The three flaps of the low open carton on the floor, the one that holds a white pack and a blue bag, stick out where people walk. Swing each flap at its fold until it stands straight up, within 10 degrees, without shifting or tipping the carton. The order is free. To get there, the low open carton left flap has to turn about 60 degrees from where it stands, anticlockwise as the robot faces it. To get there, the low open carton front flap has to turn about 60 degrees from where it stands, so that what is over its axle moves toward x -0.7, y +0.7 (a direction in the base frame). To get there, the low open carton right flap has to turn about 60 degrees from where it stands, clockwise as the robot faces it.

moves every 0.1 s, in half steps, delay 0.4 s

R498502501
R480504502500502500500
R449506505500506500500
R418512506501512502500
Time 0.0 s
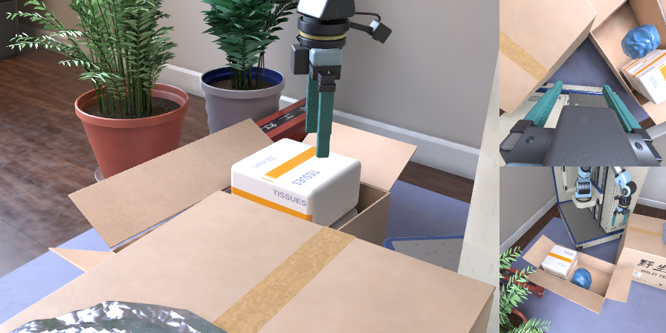C526 R526590457499600500492500600080e590475492

R393520507501518502500
R382530510501524504500
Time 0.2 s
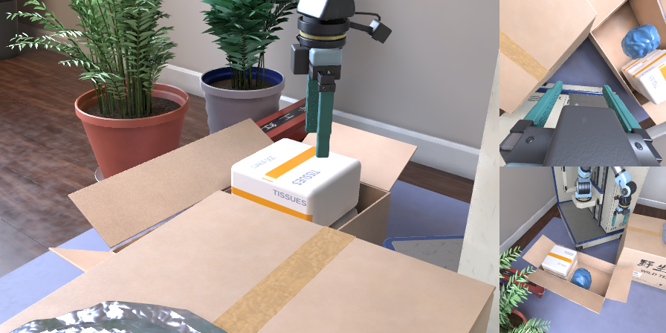C526 R525590457499600500492500600080e590475492

R380538511499528504500
R379544509500530506500
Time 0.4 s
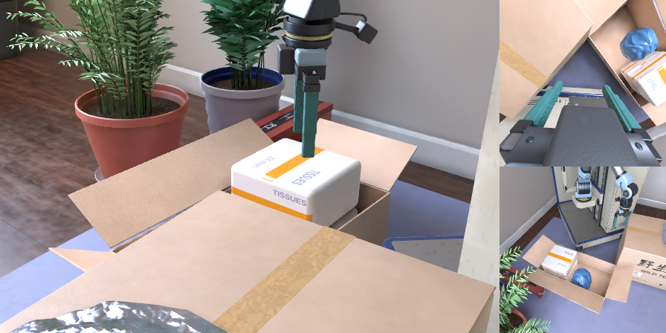C526 R516591458499600500497500600080e583479492

R379550509502532506500
R386556509502534506500
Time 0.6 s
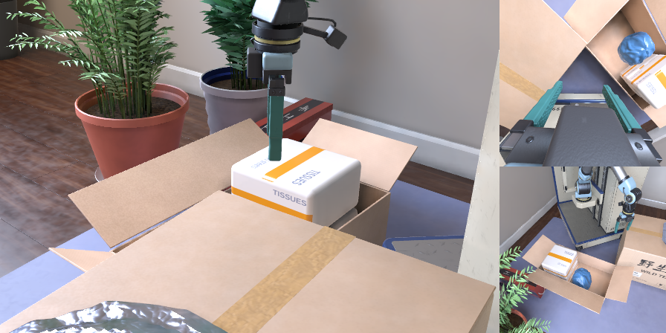C526 R504594459498600501506500600080e574485492

R388562508502534508500
R392570509502532508500
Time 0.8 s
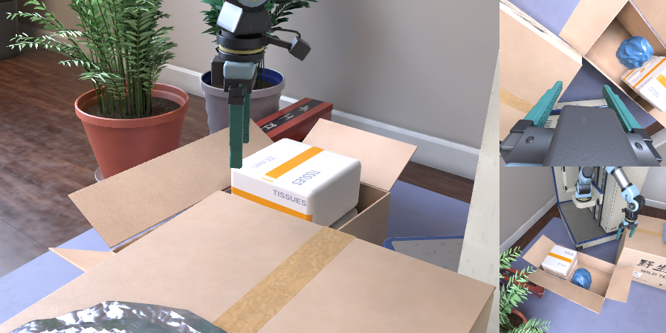C526 R491598460497600501517500599080e564492491

R398578509502532506500
R407588509502532506500
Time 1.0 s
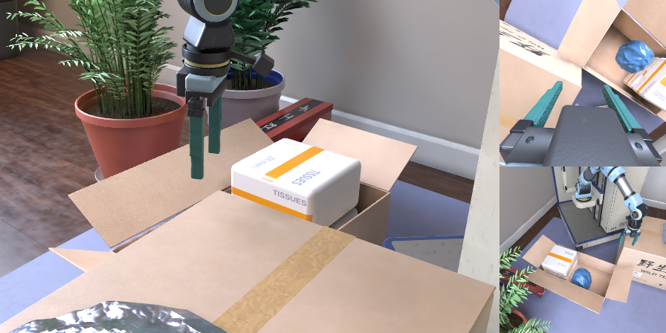C526 R482602461496600502526499597080e560496490

R414596507502530506500
R429602507502526506500
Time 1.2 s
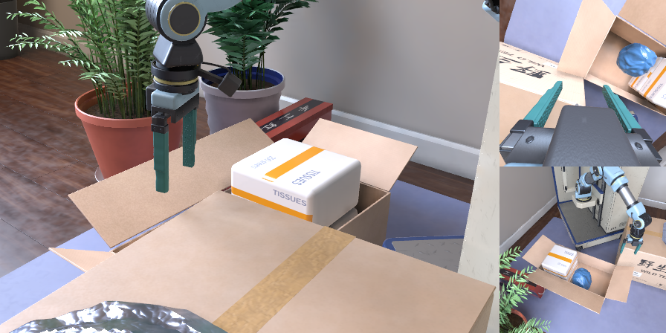C526 R470608462494600503537499593080e552505487

R445608506504522505500
R464596505503516503500
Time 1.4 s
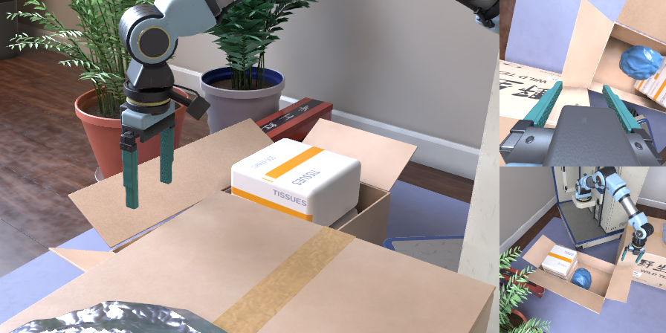C526 R459616463493600505548499588080e544516484

R480576502501508502500
R490548501499504502500
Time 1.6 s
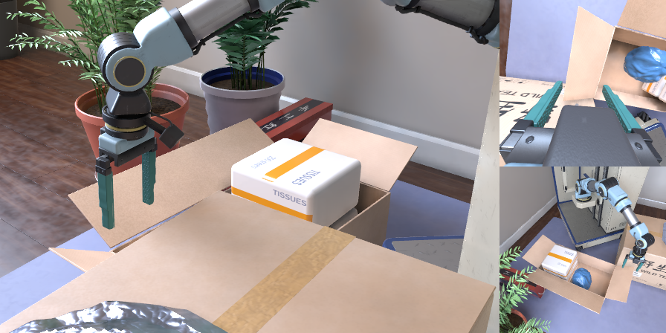C526 R451626464492600506557500582080e538529481

hold
R498506501
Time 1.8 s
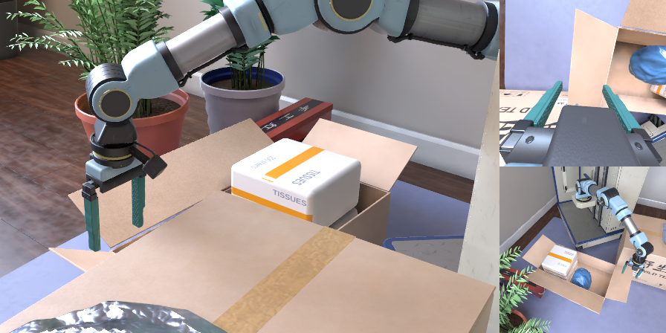C526 R446638464492599508563499577080e534542479

hold
hold
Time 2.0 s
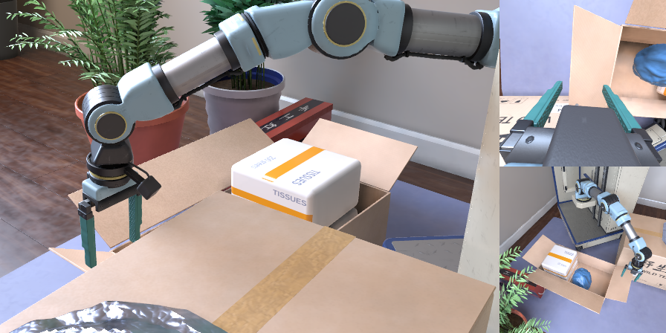C526 R445644465492599508565499576080e532551478

hold
hold
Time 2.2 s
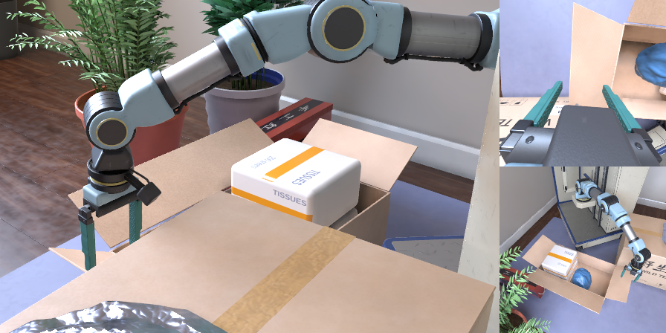C526 R444645465491599508565500576080e532553478

R498506499
hold
R498506501
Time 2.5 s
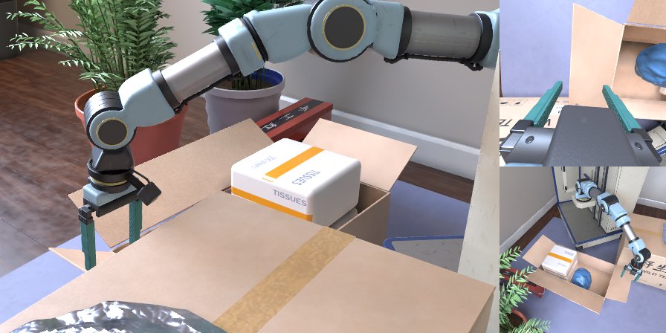C526 R444645465491599508565500576080e532552478

hold
hold
R499532502
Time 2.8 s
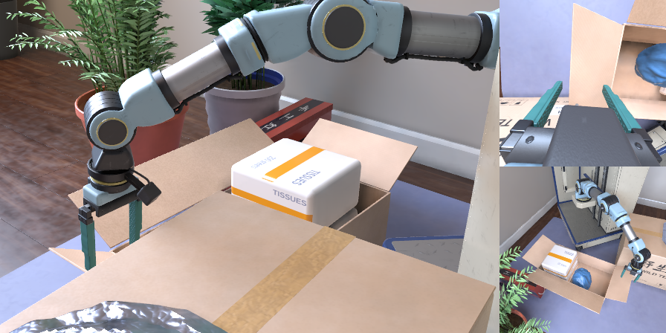C526 R444646465491599508565500576080e532553478

R499560502
R499570504
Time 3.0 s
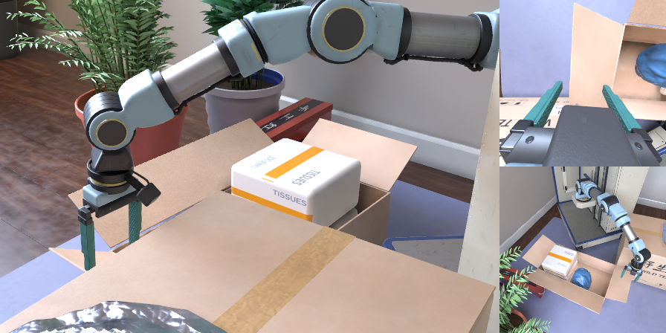C526 R444646465491599508565500576080e532553478

R497556505
R502536512
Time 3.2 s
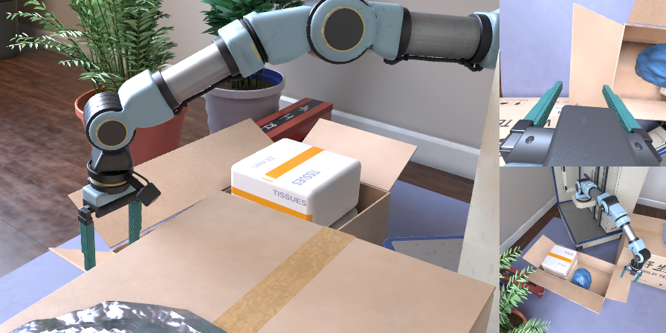C526 R444646465491599508565500576080e532553478

R507512517
R511492517
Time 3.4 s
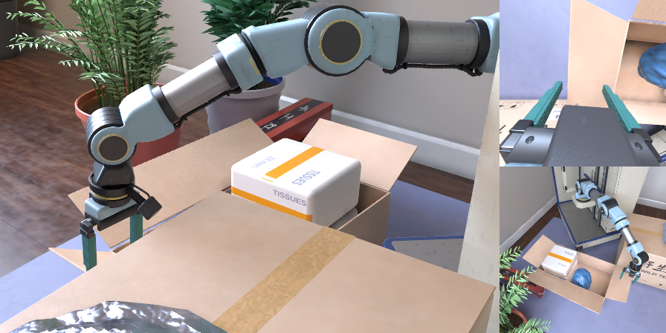C526 R444655465491599508565500576080e531560478

R516480518502500499490e506442521
R522466525
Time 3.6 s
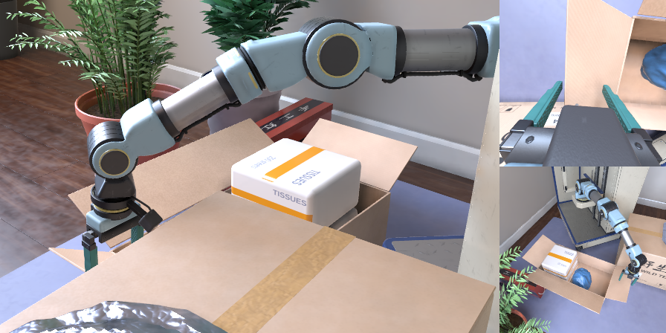C526 R444659466491599508565500576080e531563478

R528454531501500498465
R529448535
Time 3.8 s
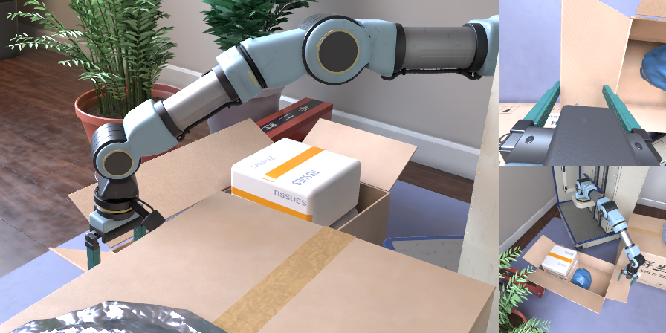C526 R445658468490599507565501576080e531559479

R530450537500500500468
R536460544
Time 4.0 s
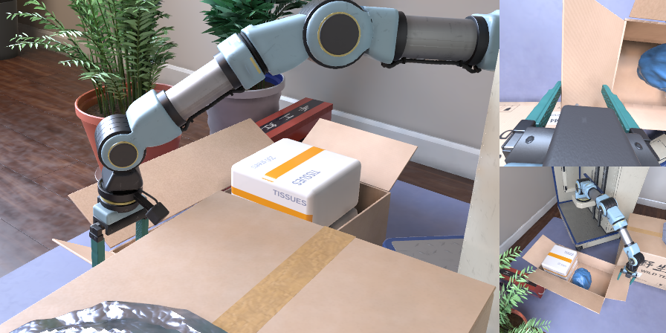C526 R446655469490599508565501576072e531556480

R541474548
R541486548499500498500
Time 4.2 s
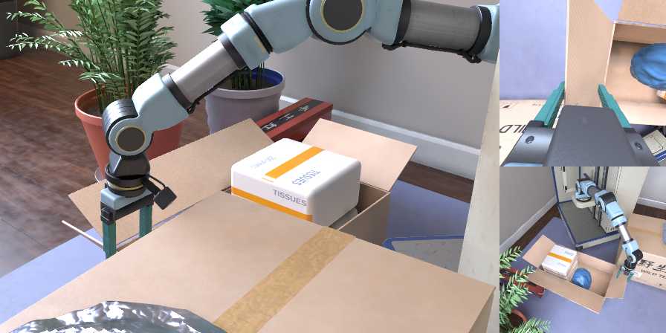C526 R450649473491599508565500576057e532547483

R537494541
R521500523
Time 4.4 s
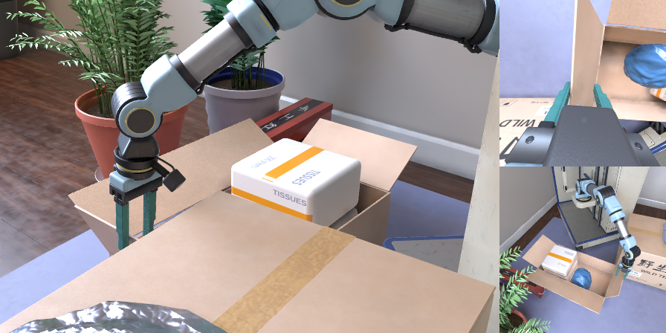C526 R453644477490599508565500576039e534539486

R507502508
hold
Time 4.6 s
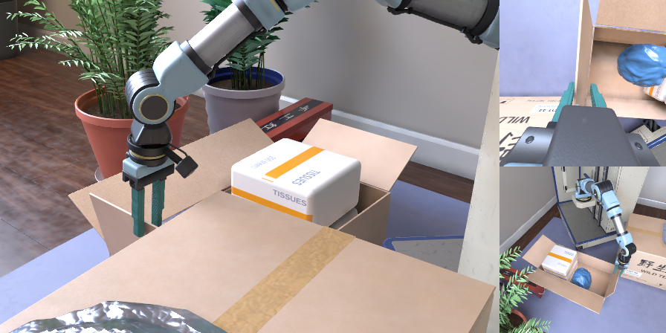C526 R458642482490599508565500576029e537531489

hold
R496476493
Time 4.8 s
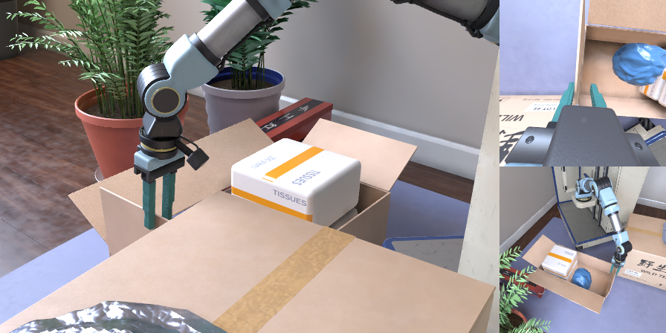C526 R461641486490599508565500576029e539527492

R495450489
R498442509500504500500
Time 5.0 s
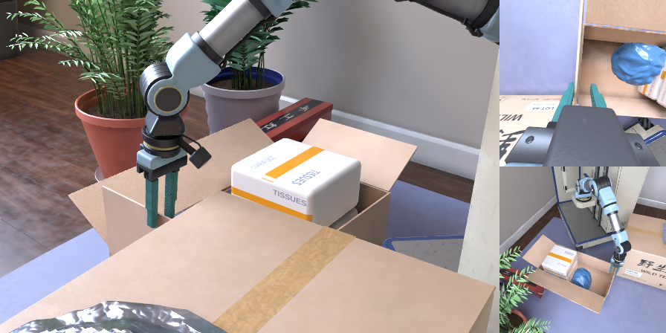C526 R462641487491599508565500576029e539526493

R504456541498512499506
R507476579496526499500
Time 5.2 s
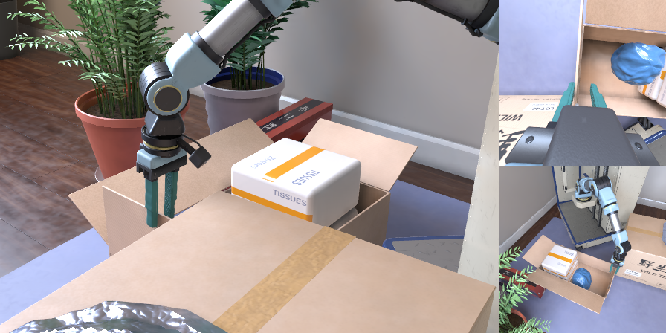C526 R462640487491599508565500576029e539526493

R509494608494540502512
R509506622494552502500
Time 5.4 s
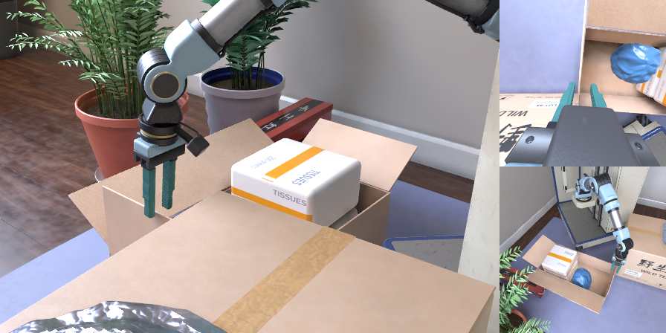C526 R461633485490599508566500576029e540523492

R507510623493558504515
R507514623493562504500
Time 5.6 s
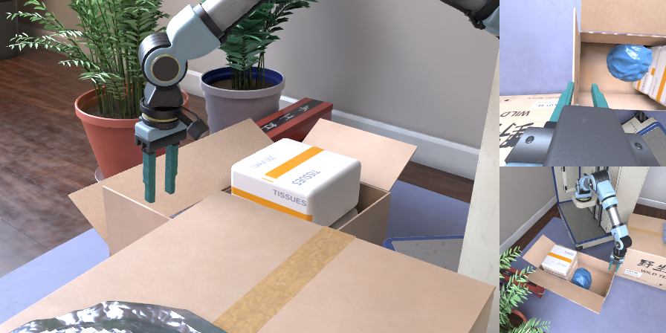C526 R462629491491599507570501571035e542520495

R506516624493564506517e508512560
R506518625493566506500
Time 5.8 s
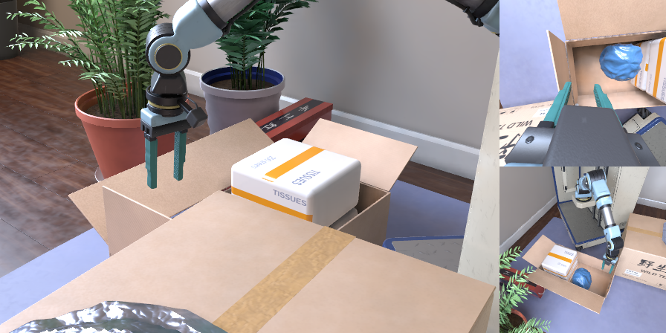C526 R463629507492599507584503554046e544518503

R506520625494568508511
R504522624497566509500
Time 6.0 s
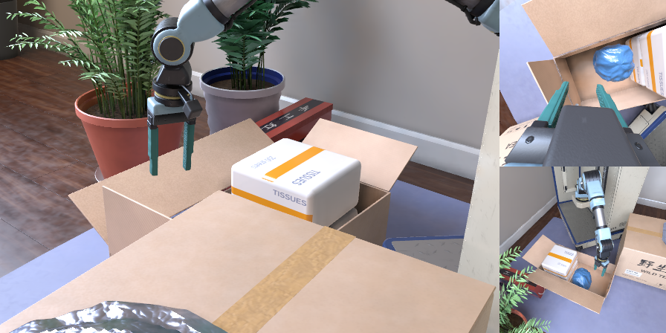C526 R464630520491599506594506533059e544519509

R504524624498564509500
R506528624498560509500
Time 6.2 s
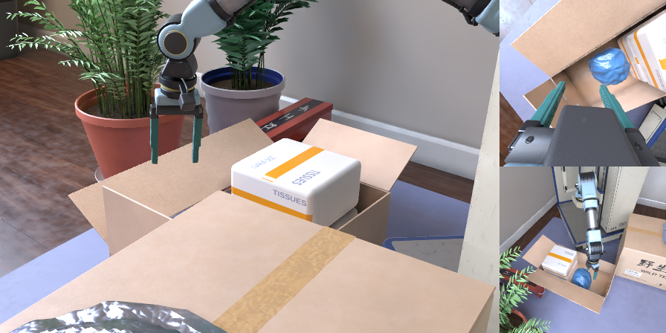C526 R465631534490599505599509509071e545521515

R503530622498558509500
R503534616500550506500
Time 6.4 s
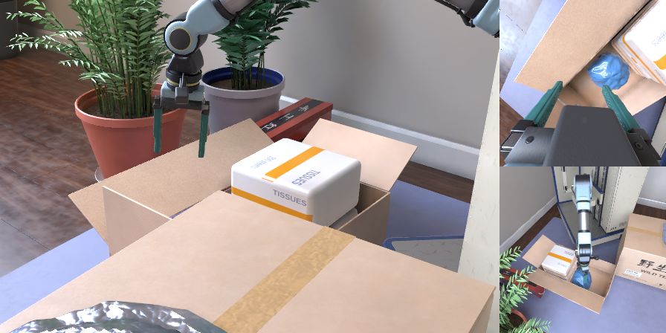C526 R465633547488599506598512484079e545524520

R502538604502540506500
R499542580501524504500
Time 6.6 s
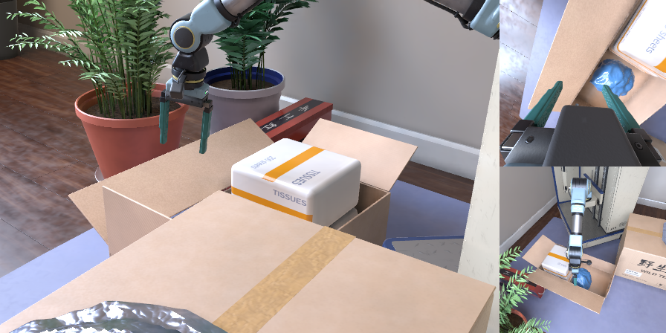C526 R466636561487599508591515462079e545528525

R498540551501512502500
R499526523
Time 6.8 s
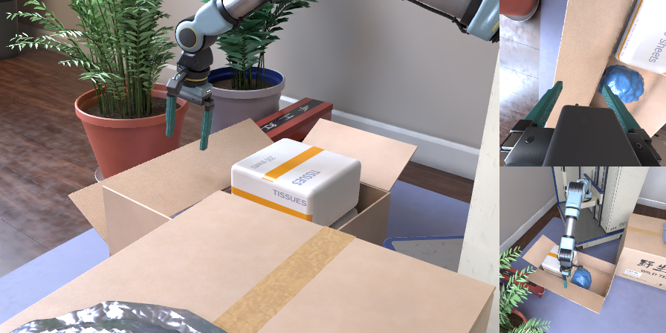C526 R466638570486599509584516448079e545531528

hold
hold
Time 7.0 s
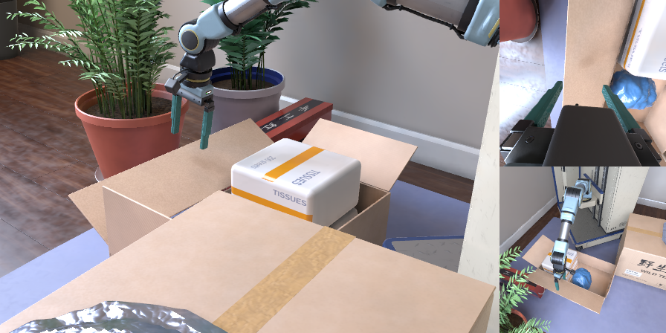C526 R466643583486598511576518437079e544542534

R498502501
hold
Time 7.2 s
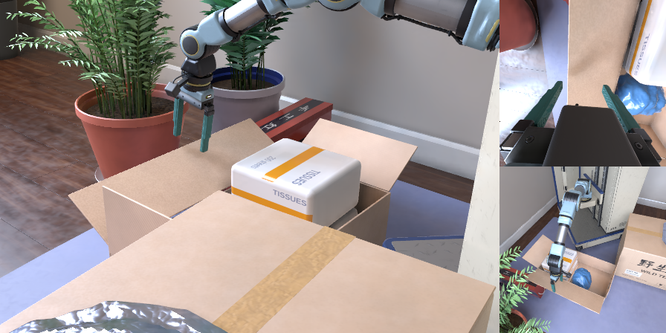C526 R467646586486598512574518436079e544545536

R498508501
R494530502
R489554503502500501500
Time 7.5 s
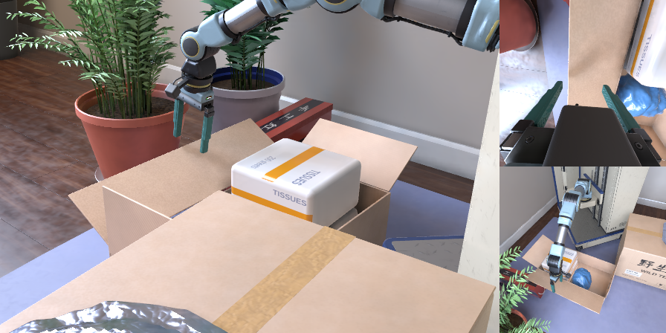C526 R466646586486598512574519436079e544545536

R489564505
R491558505
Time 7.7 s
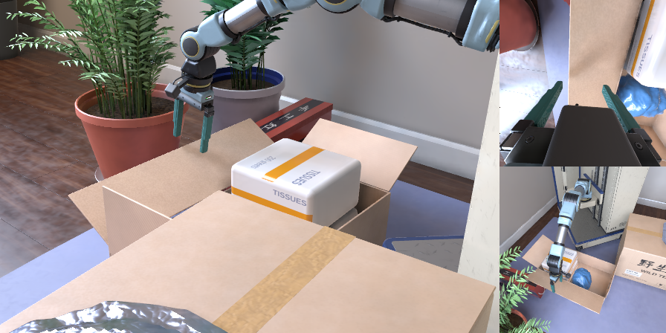C526 R466646586486598512574519436079e544545536

R498544501
R505524494
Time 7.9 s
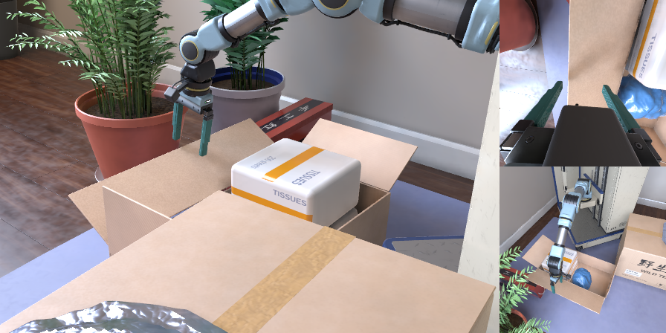C526 R465652586486598513574519436079e543550536

R510504491
R511490488
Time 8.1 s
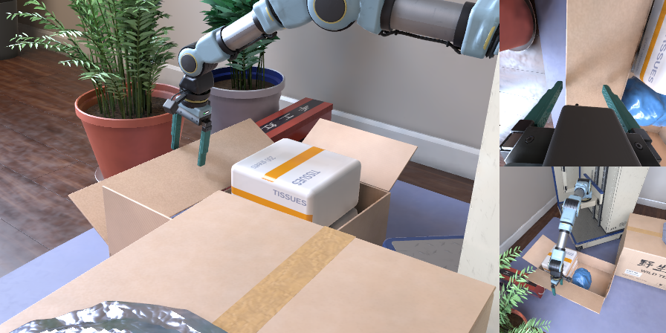C526 R464658587485598513574520436079e542556537

R516482485
R521474481498500499485
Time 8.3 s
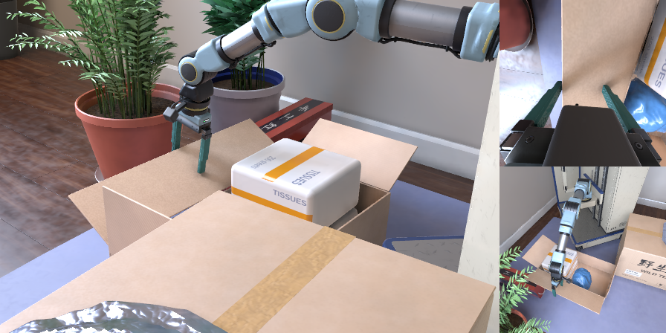C526 R465660586485598513574520436079e542557537

R525462478
R528456475499500496462
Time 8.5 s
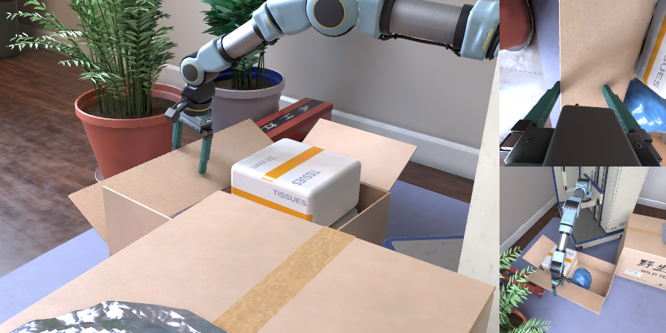C526 R466658586485598514574521436080e542554536

R536458468
R540458465498500499471
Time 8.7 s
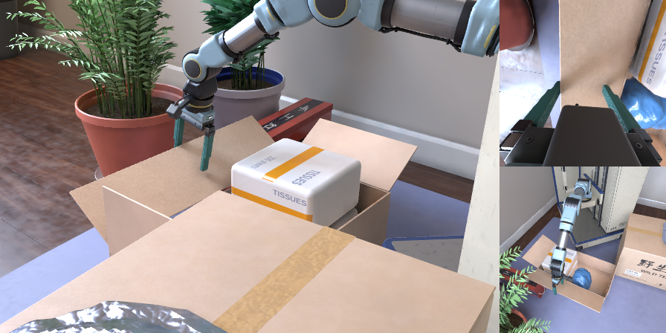C526 R467656585484598514574521436080e542551536

R543464462e527420486
R546474459499500498500e525430484
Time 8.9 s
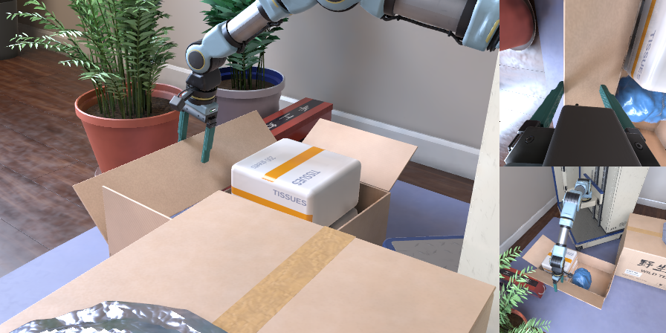C526 R469650583484598514574521436063e543544534

R546486459
R540494465
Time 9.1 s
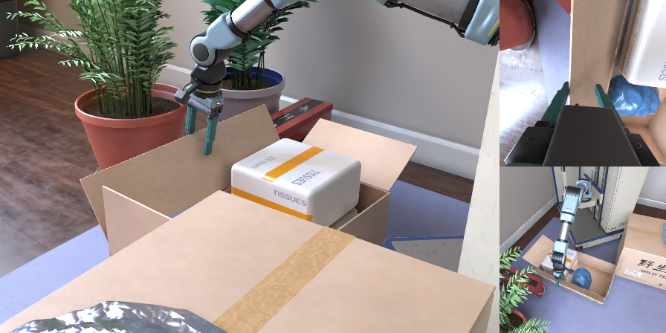C526 R473646579485598513574520436044e545537532

R525500480
hold
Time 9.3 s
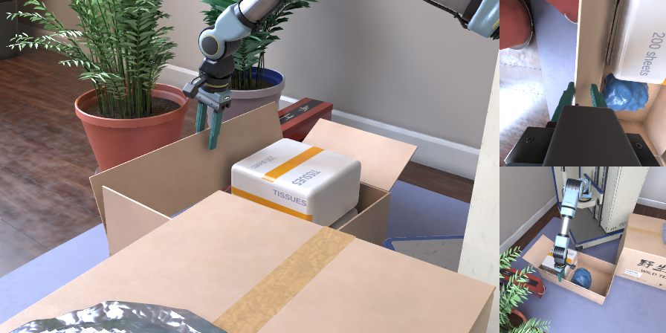C526 R479641574485598513574520436030e549525529

hold
hold
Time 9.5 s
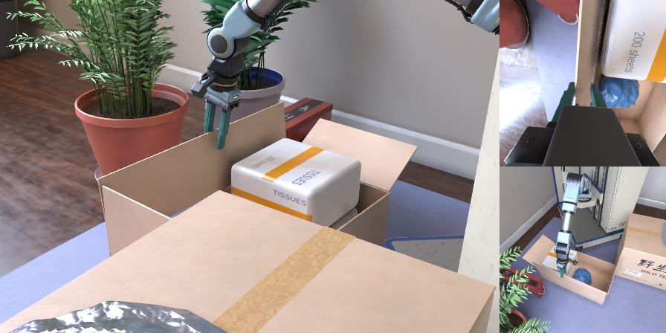C526 R482640571485598513574520436030e550522528

R498474501
R501444504
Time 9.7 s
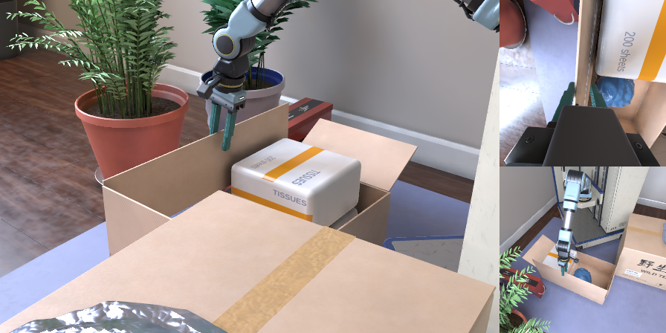C526 R485640569485598513574520436029e551519527

R520438511498494499500
R546454522498488499506
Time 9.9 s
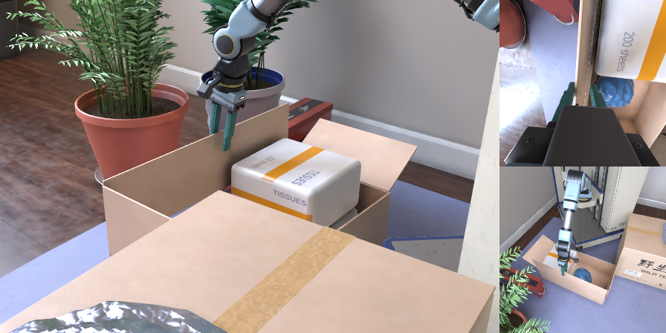C526 R485640569485598513574520436029e551519527

R575474540500474500500
R597492552500458500514
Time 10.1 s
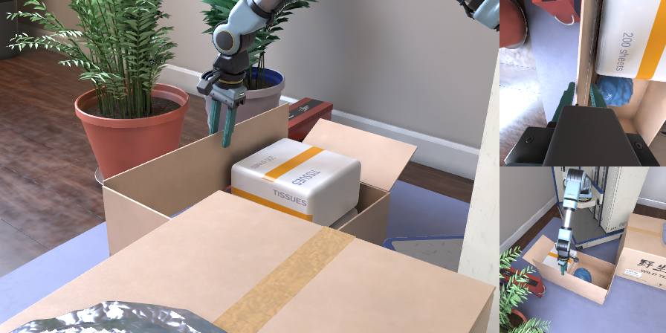C526 R484636570485598513574520436029e551518526

R609504559499448498500
R609508559498442499516
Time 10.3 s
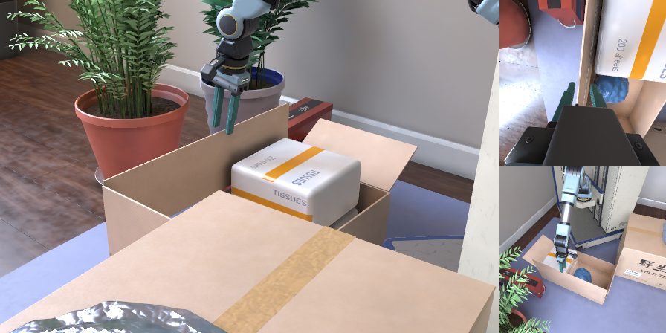C526 R488630571485598512576519438029e555513527

R609512559498438499500
R610512561500436500517
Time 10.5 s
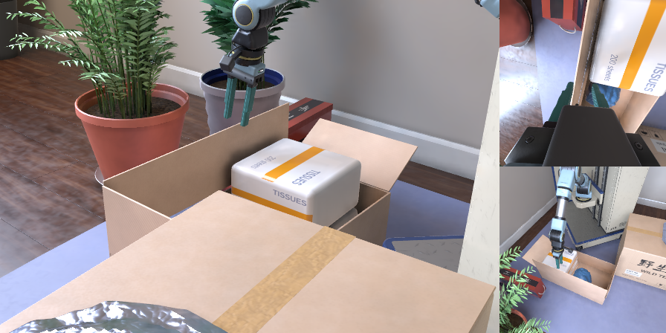C526 R497627576484598510583519447040e561507530

R609514559500434500500e606508583
R609516559498432499510
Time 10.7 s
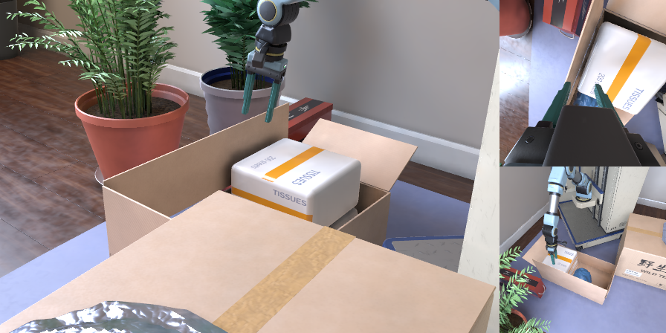C526 R509628582483598507592519465051e569504539

R609520559498432499500
R610522561500434500500
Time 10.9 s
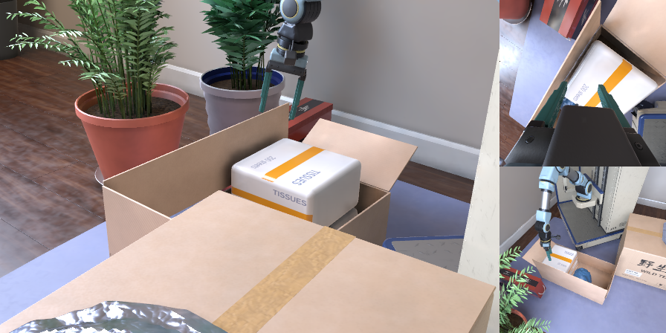C526 R520629589482598502598518487064e580503548

R612524561500438500500
R609528559500442500500
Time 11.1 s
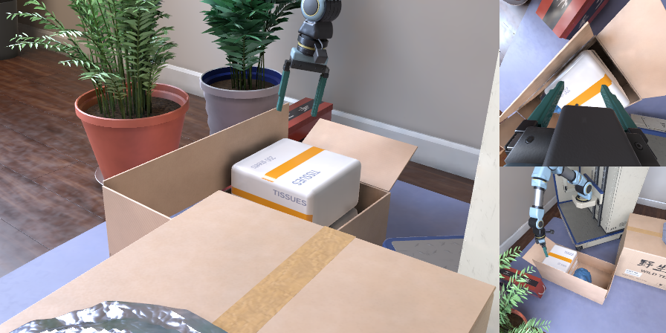C526 R535630597482598497597518518079e596504561

R605534556500450500500
R595538551500460500500
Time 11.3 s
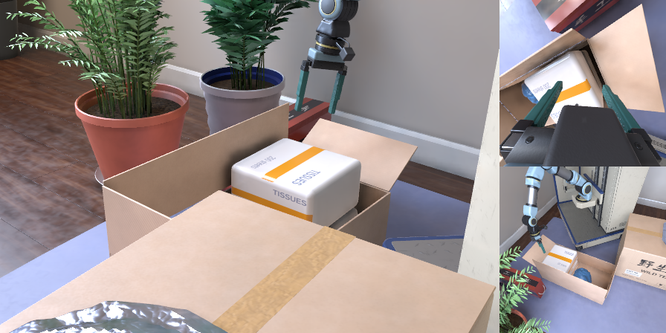C526 R544632602483598493592518536079e601506565

R569540536499474498500
R544540522501488498500e529530521
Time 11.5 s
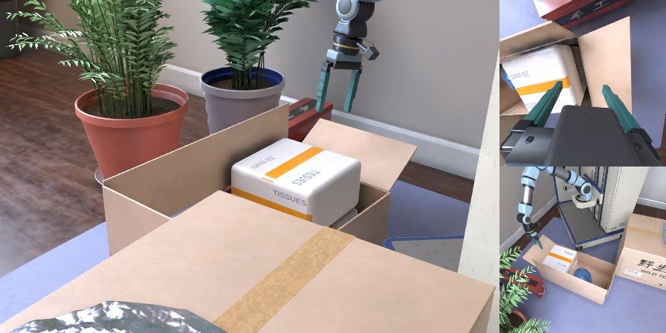C526 R559635610486598489578518559079e616511573

R520528511502496499500e516518512
R506510505
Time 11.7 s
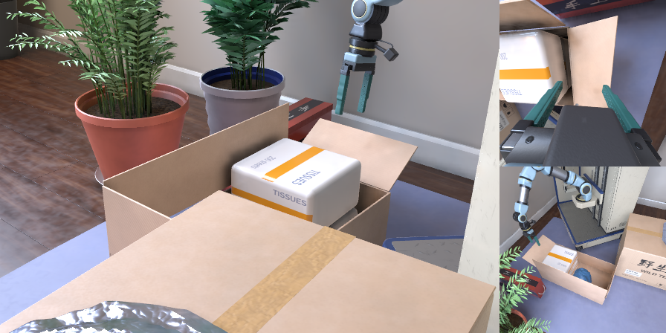C526 R570639616487598487568518571079e623515577

hold
hold
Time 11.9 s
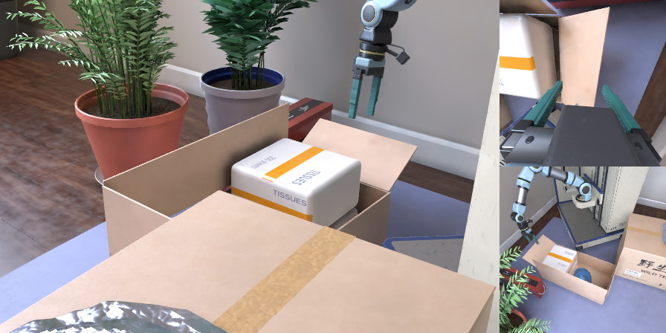C526 R575643618489598486564518574079e626519579

hold
hold
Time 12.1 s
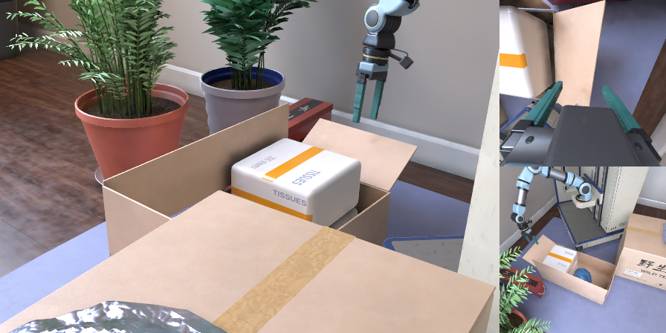C526 R576644619488598487564518575079e626520579

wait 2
R491526492
R485550484
R487564483
R490560488
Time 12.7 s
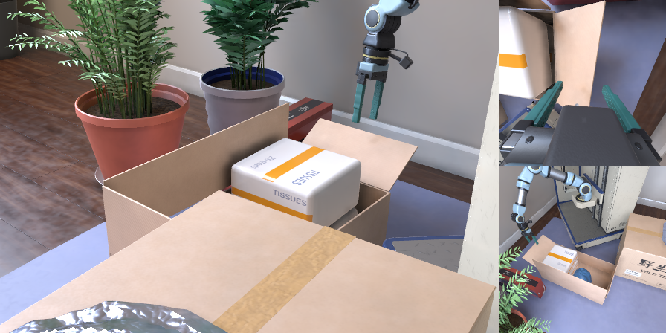C526 R576644619489598487564517575079e626520579

R490540488
R487516485
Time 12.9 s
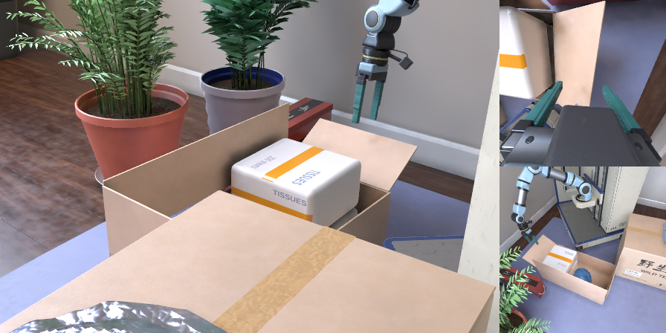C526 R575646618489598487564517575079e626521580

R485496484
R484482482500500500494
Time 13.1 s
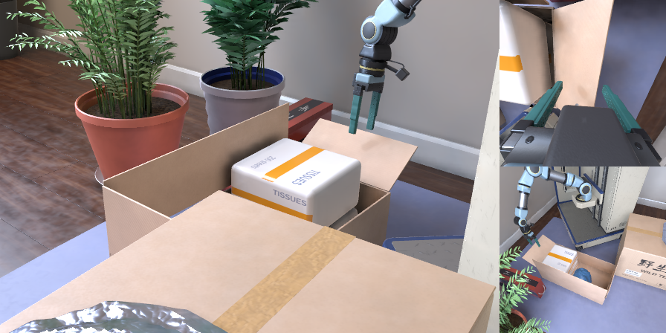C526 R574654616489598487564518575079e622526582

R480468477
R475456472499500498467
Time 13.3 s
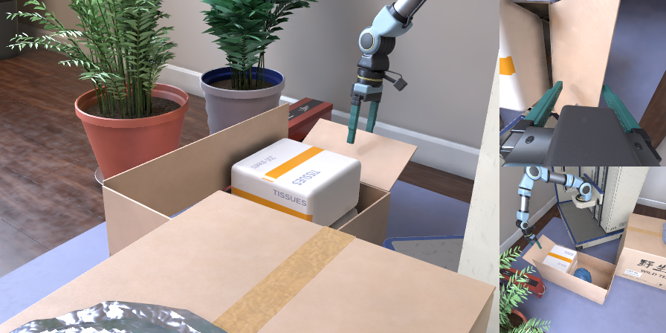C526 R573657615489598487564518575079e622527583

R471448467
R468450464500498500465
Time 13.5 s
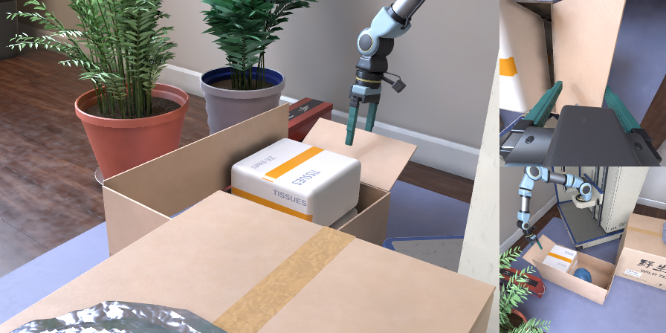C526 R572657614489599487564517575080e620526582

R465460458
R459472454
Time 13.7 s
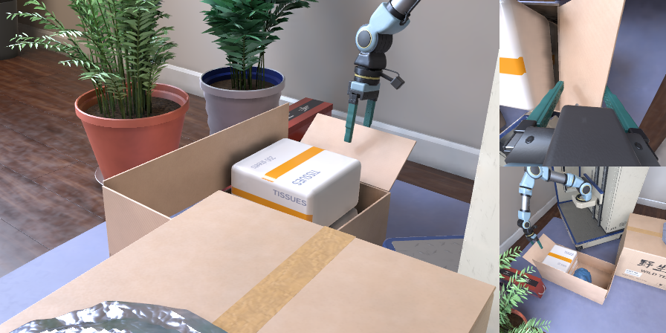C526 R570654612489598487564517575074e620523581

R459484452e482480482
R465494458
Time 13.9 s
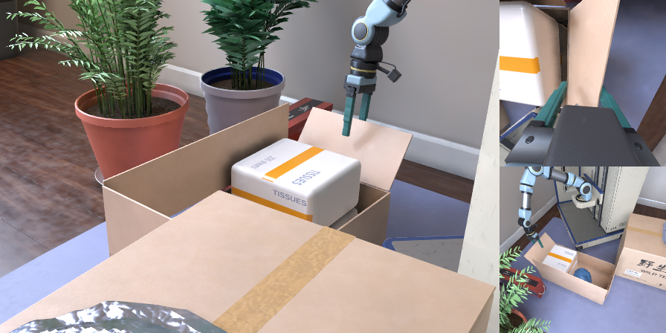C526 R567648608489599487564517575056e618518578

R478500475
hold
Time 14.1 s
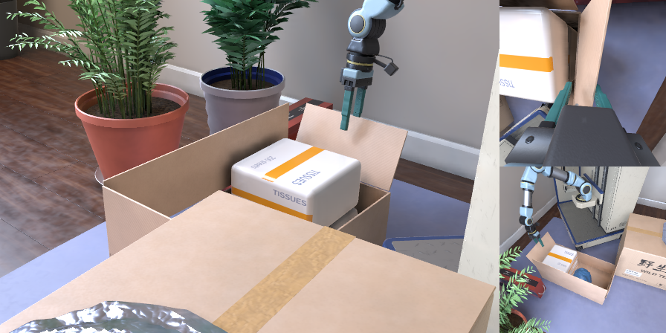C526 R562642602489599487564517575033e614512573

R500502500
hold
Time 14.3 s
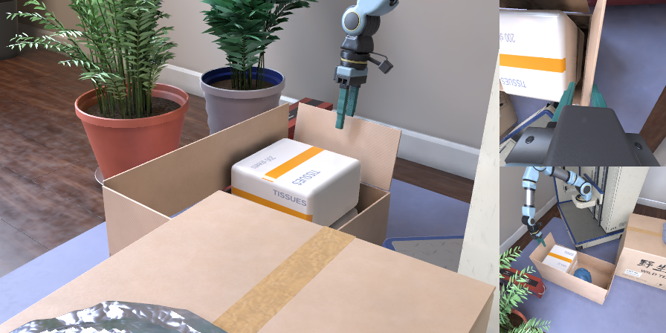C526 R559641599489599487564517575030e613511573

hold
hold
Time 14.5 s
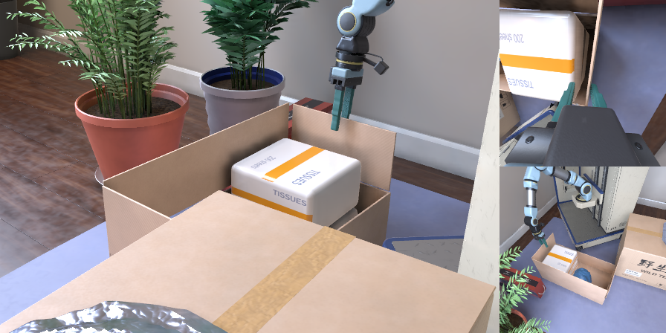C526 R556641595489599487564517575030e611511572

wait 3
R507482508500502500500
R513460517498502501507
R513442517
R510436512500500500540
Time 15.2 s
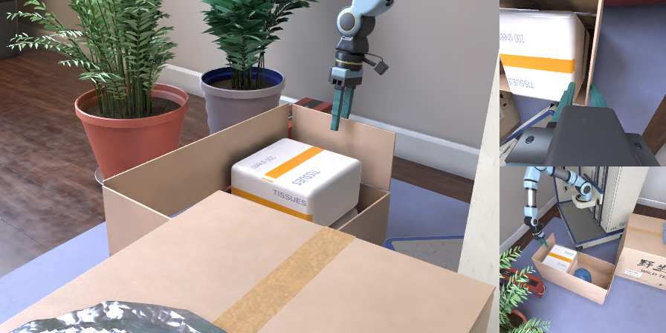C526 R556641595489599487564517575030e612511572

R506428507500500500534
R501424504500500500534
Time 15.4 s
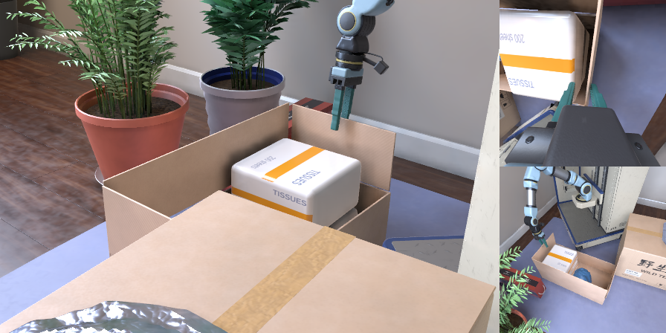C526 R557638597489599487564517575030e614509571

R501422502
R500426500
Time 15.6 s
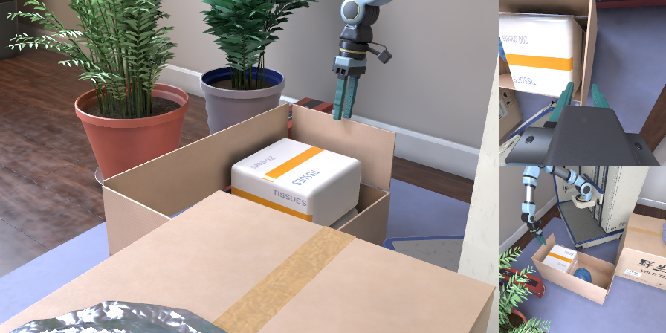C526 R558631598489598486564518574041e617505568

R498438501
R498454501
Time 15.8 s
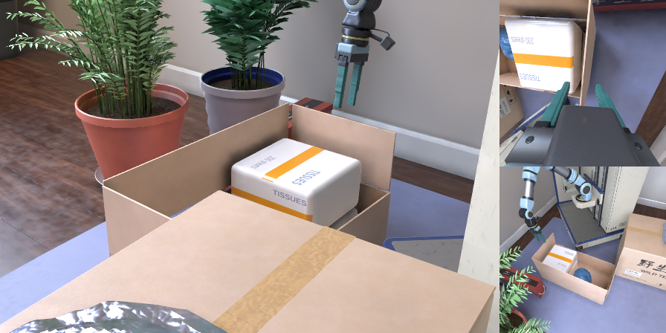C526 R559625599488598486564518574055e618503567

R498476499
hold
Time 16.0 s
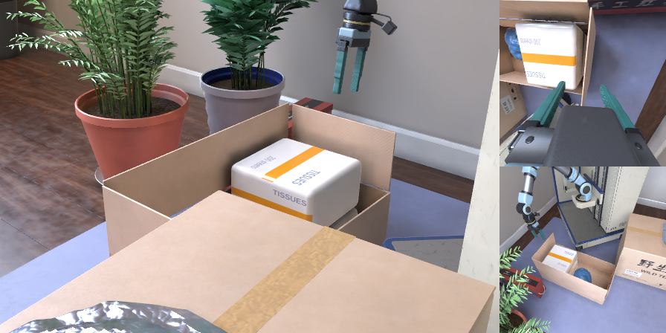C526 R559615599488598487564518574077e620496561

hold
hold
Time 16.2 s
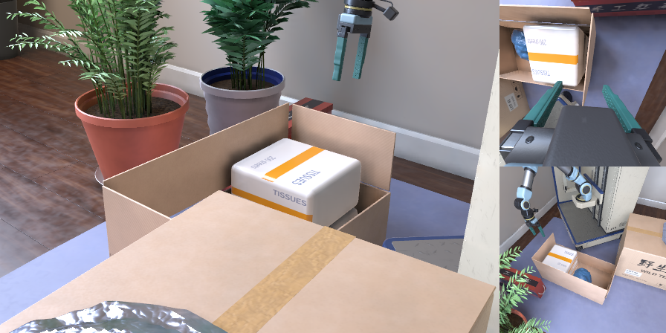C526 R559609599488598487565518574080e621495559

hold
R500502500
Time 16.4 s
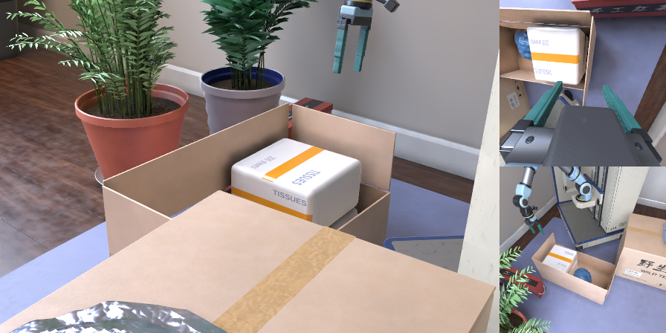C526 R559606599488598487564518574080e621493558

hold
hold
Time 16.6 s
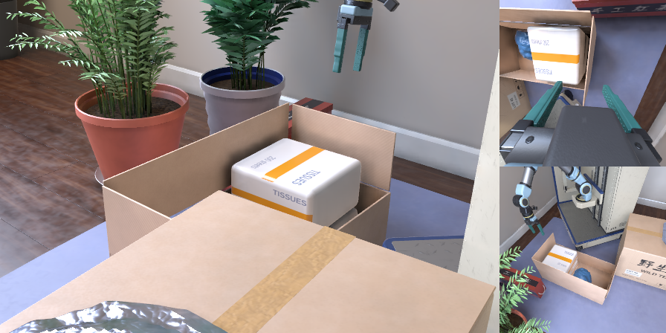C526 R559606599489598487564518574080e621493558

hold
hold
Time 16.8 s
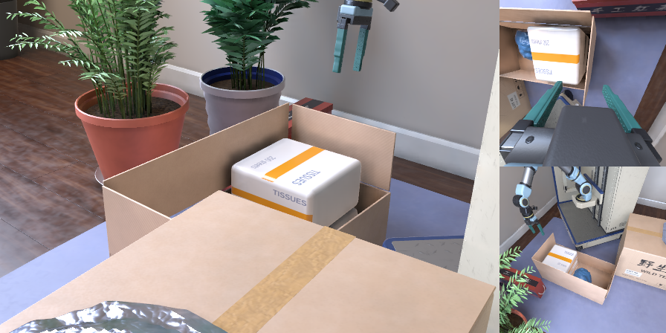C526 R559606599489598487564518574080e621493558

hold
hold
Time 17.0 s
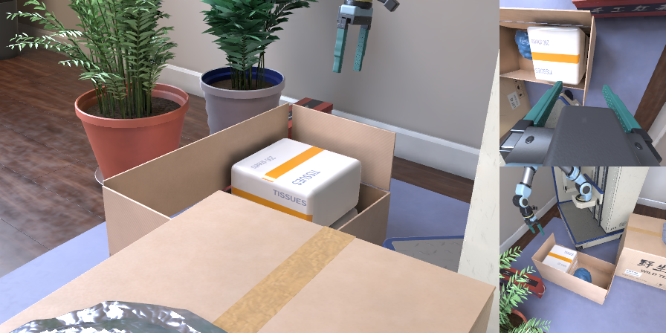C526 R559606599489598487564518574080e621493558

hold
hold
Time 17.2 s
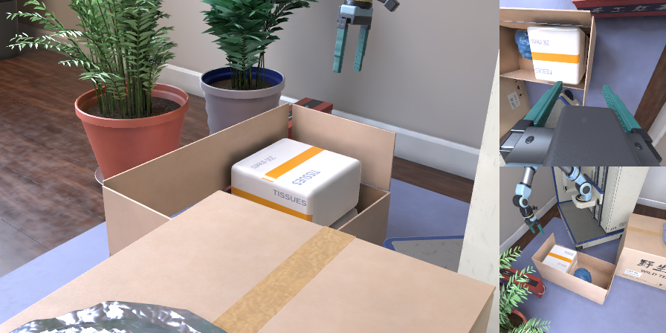C526 R559606599489598487564518574080e621493558

done
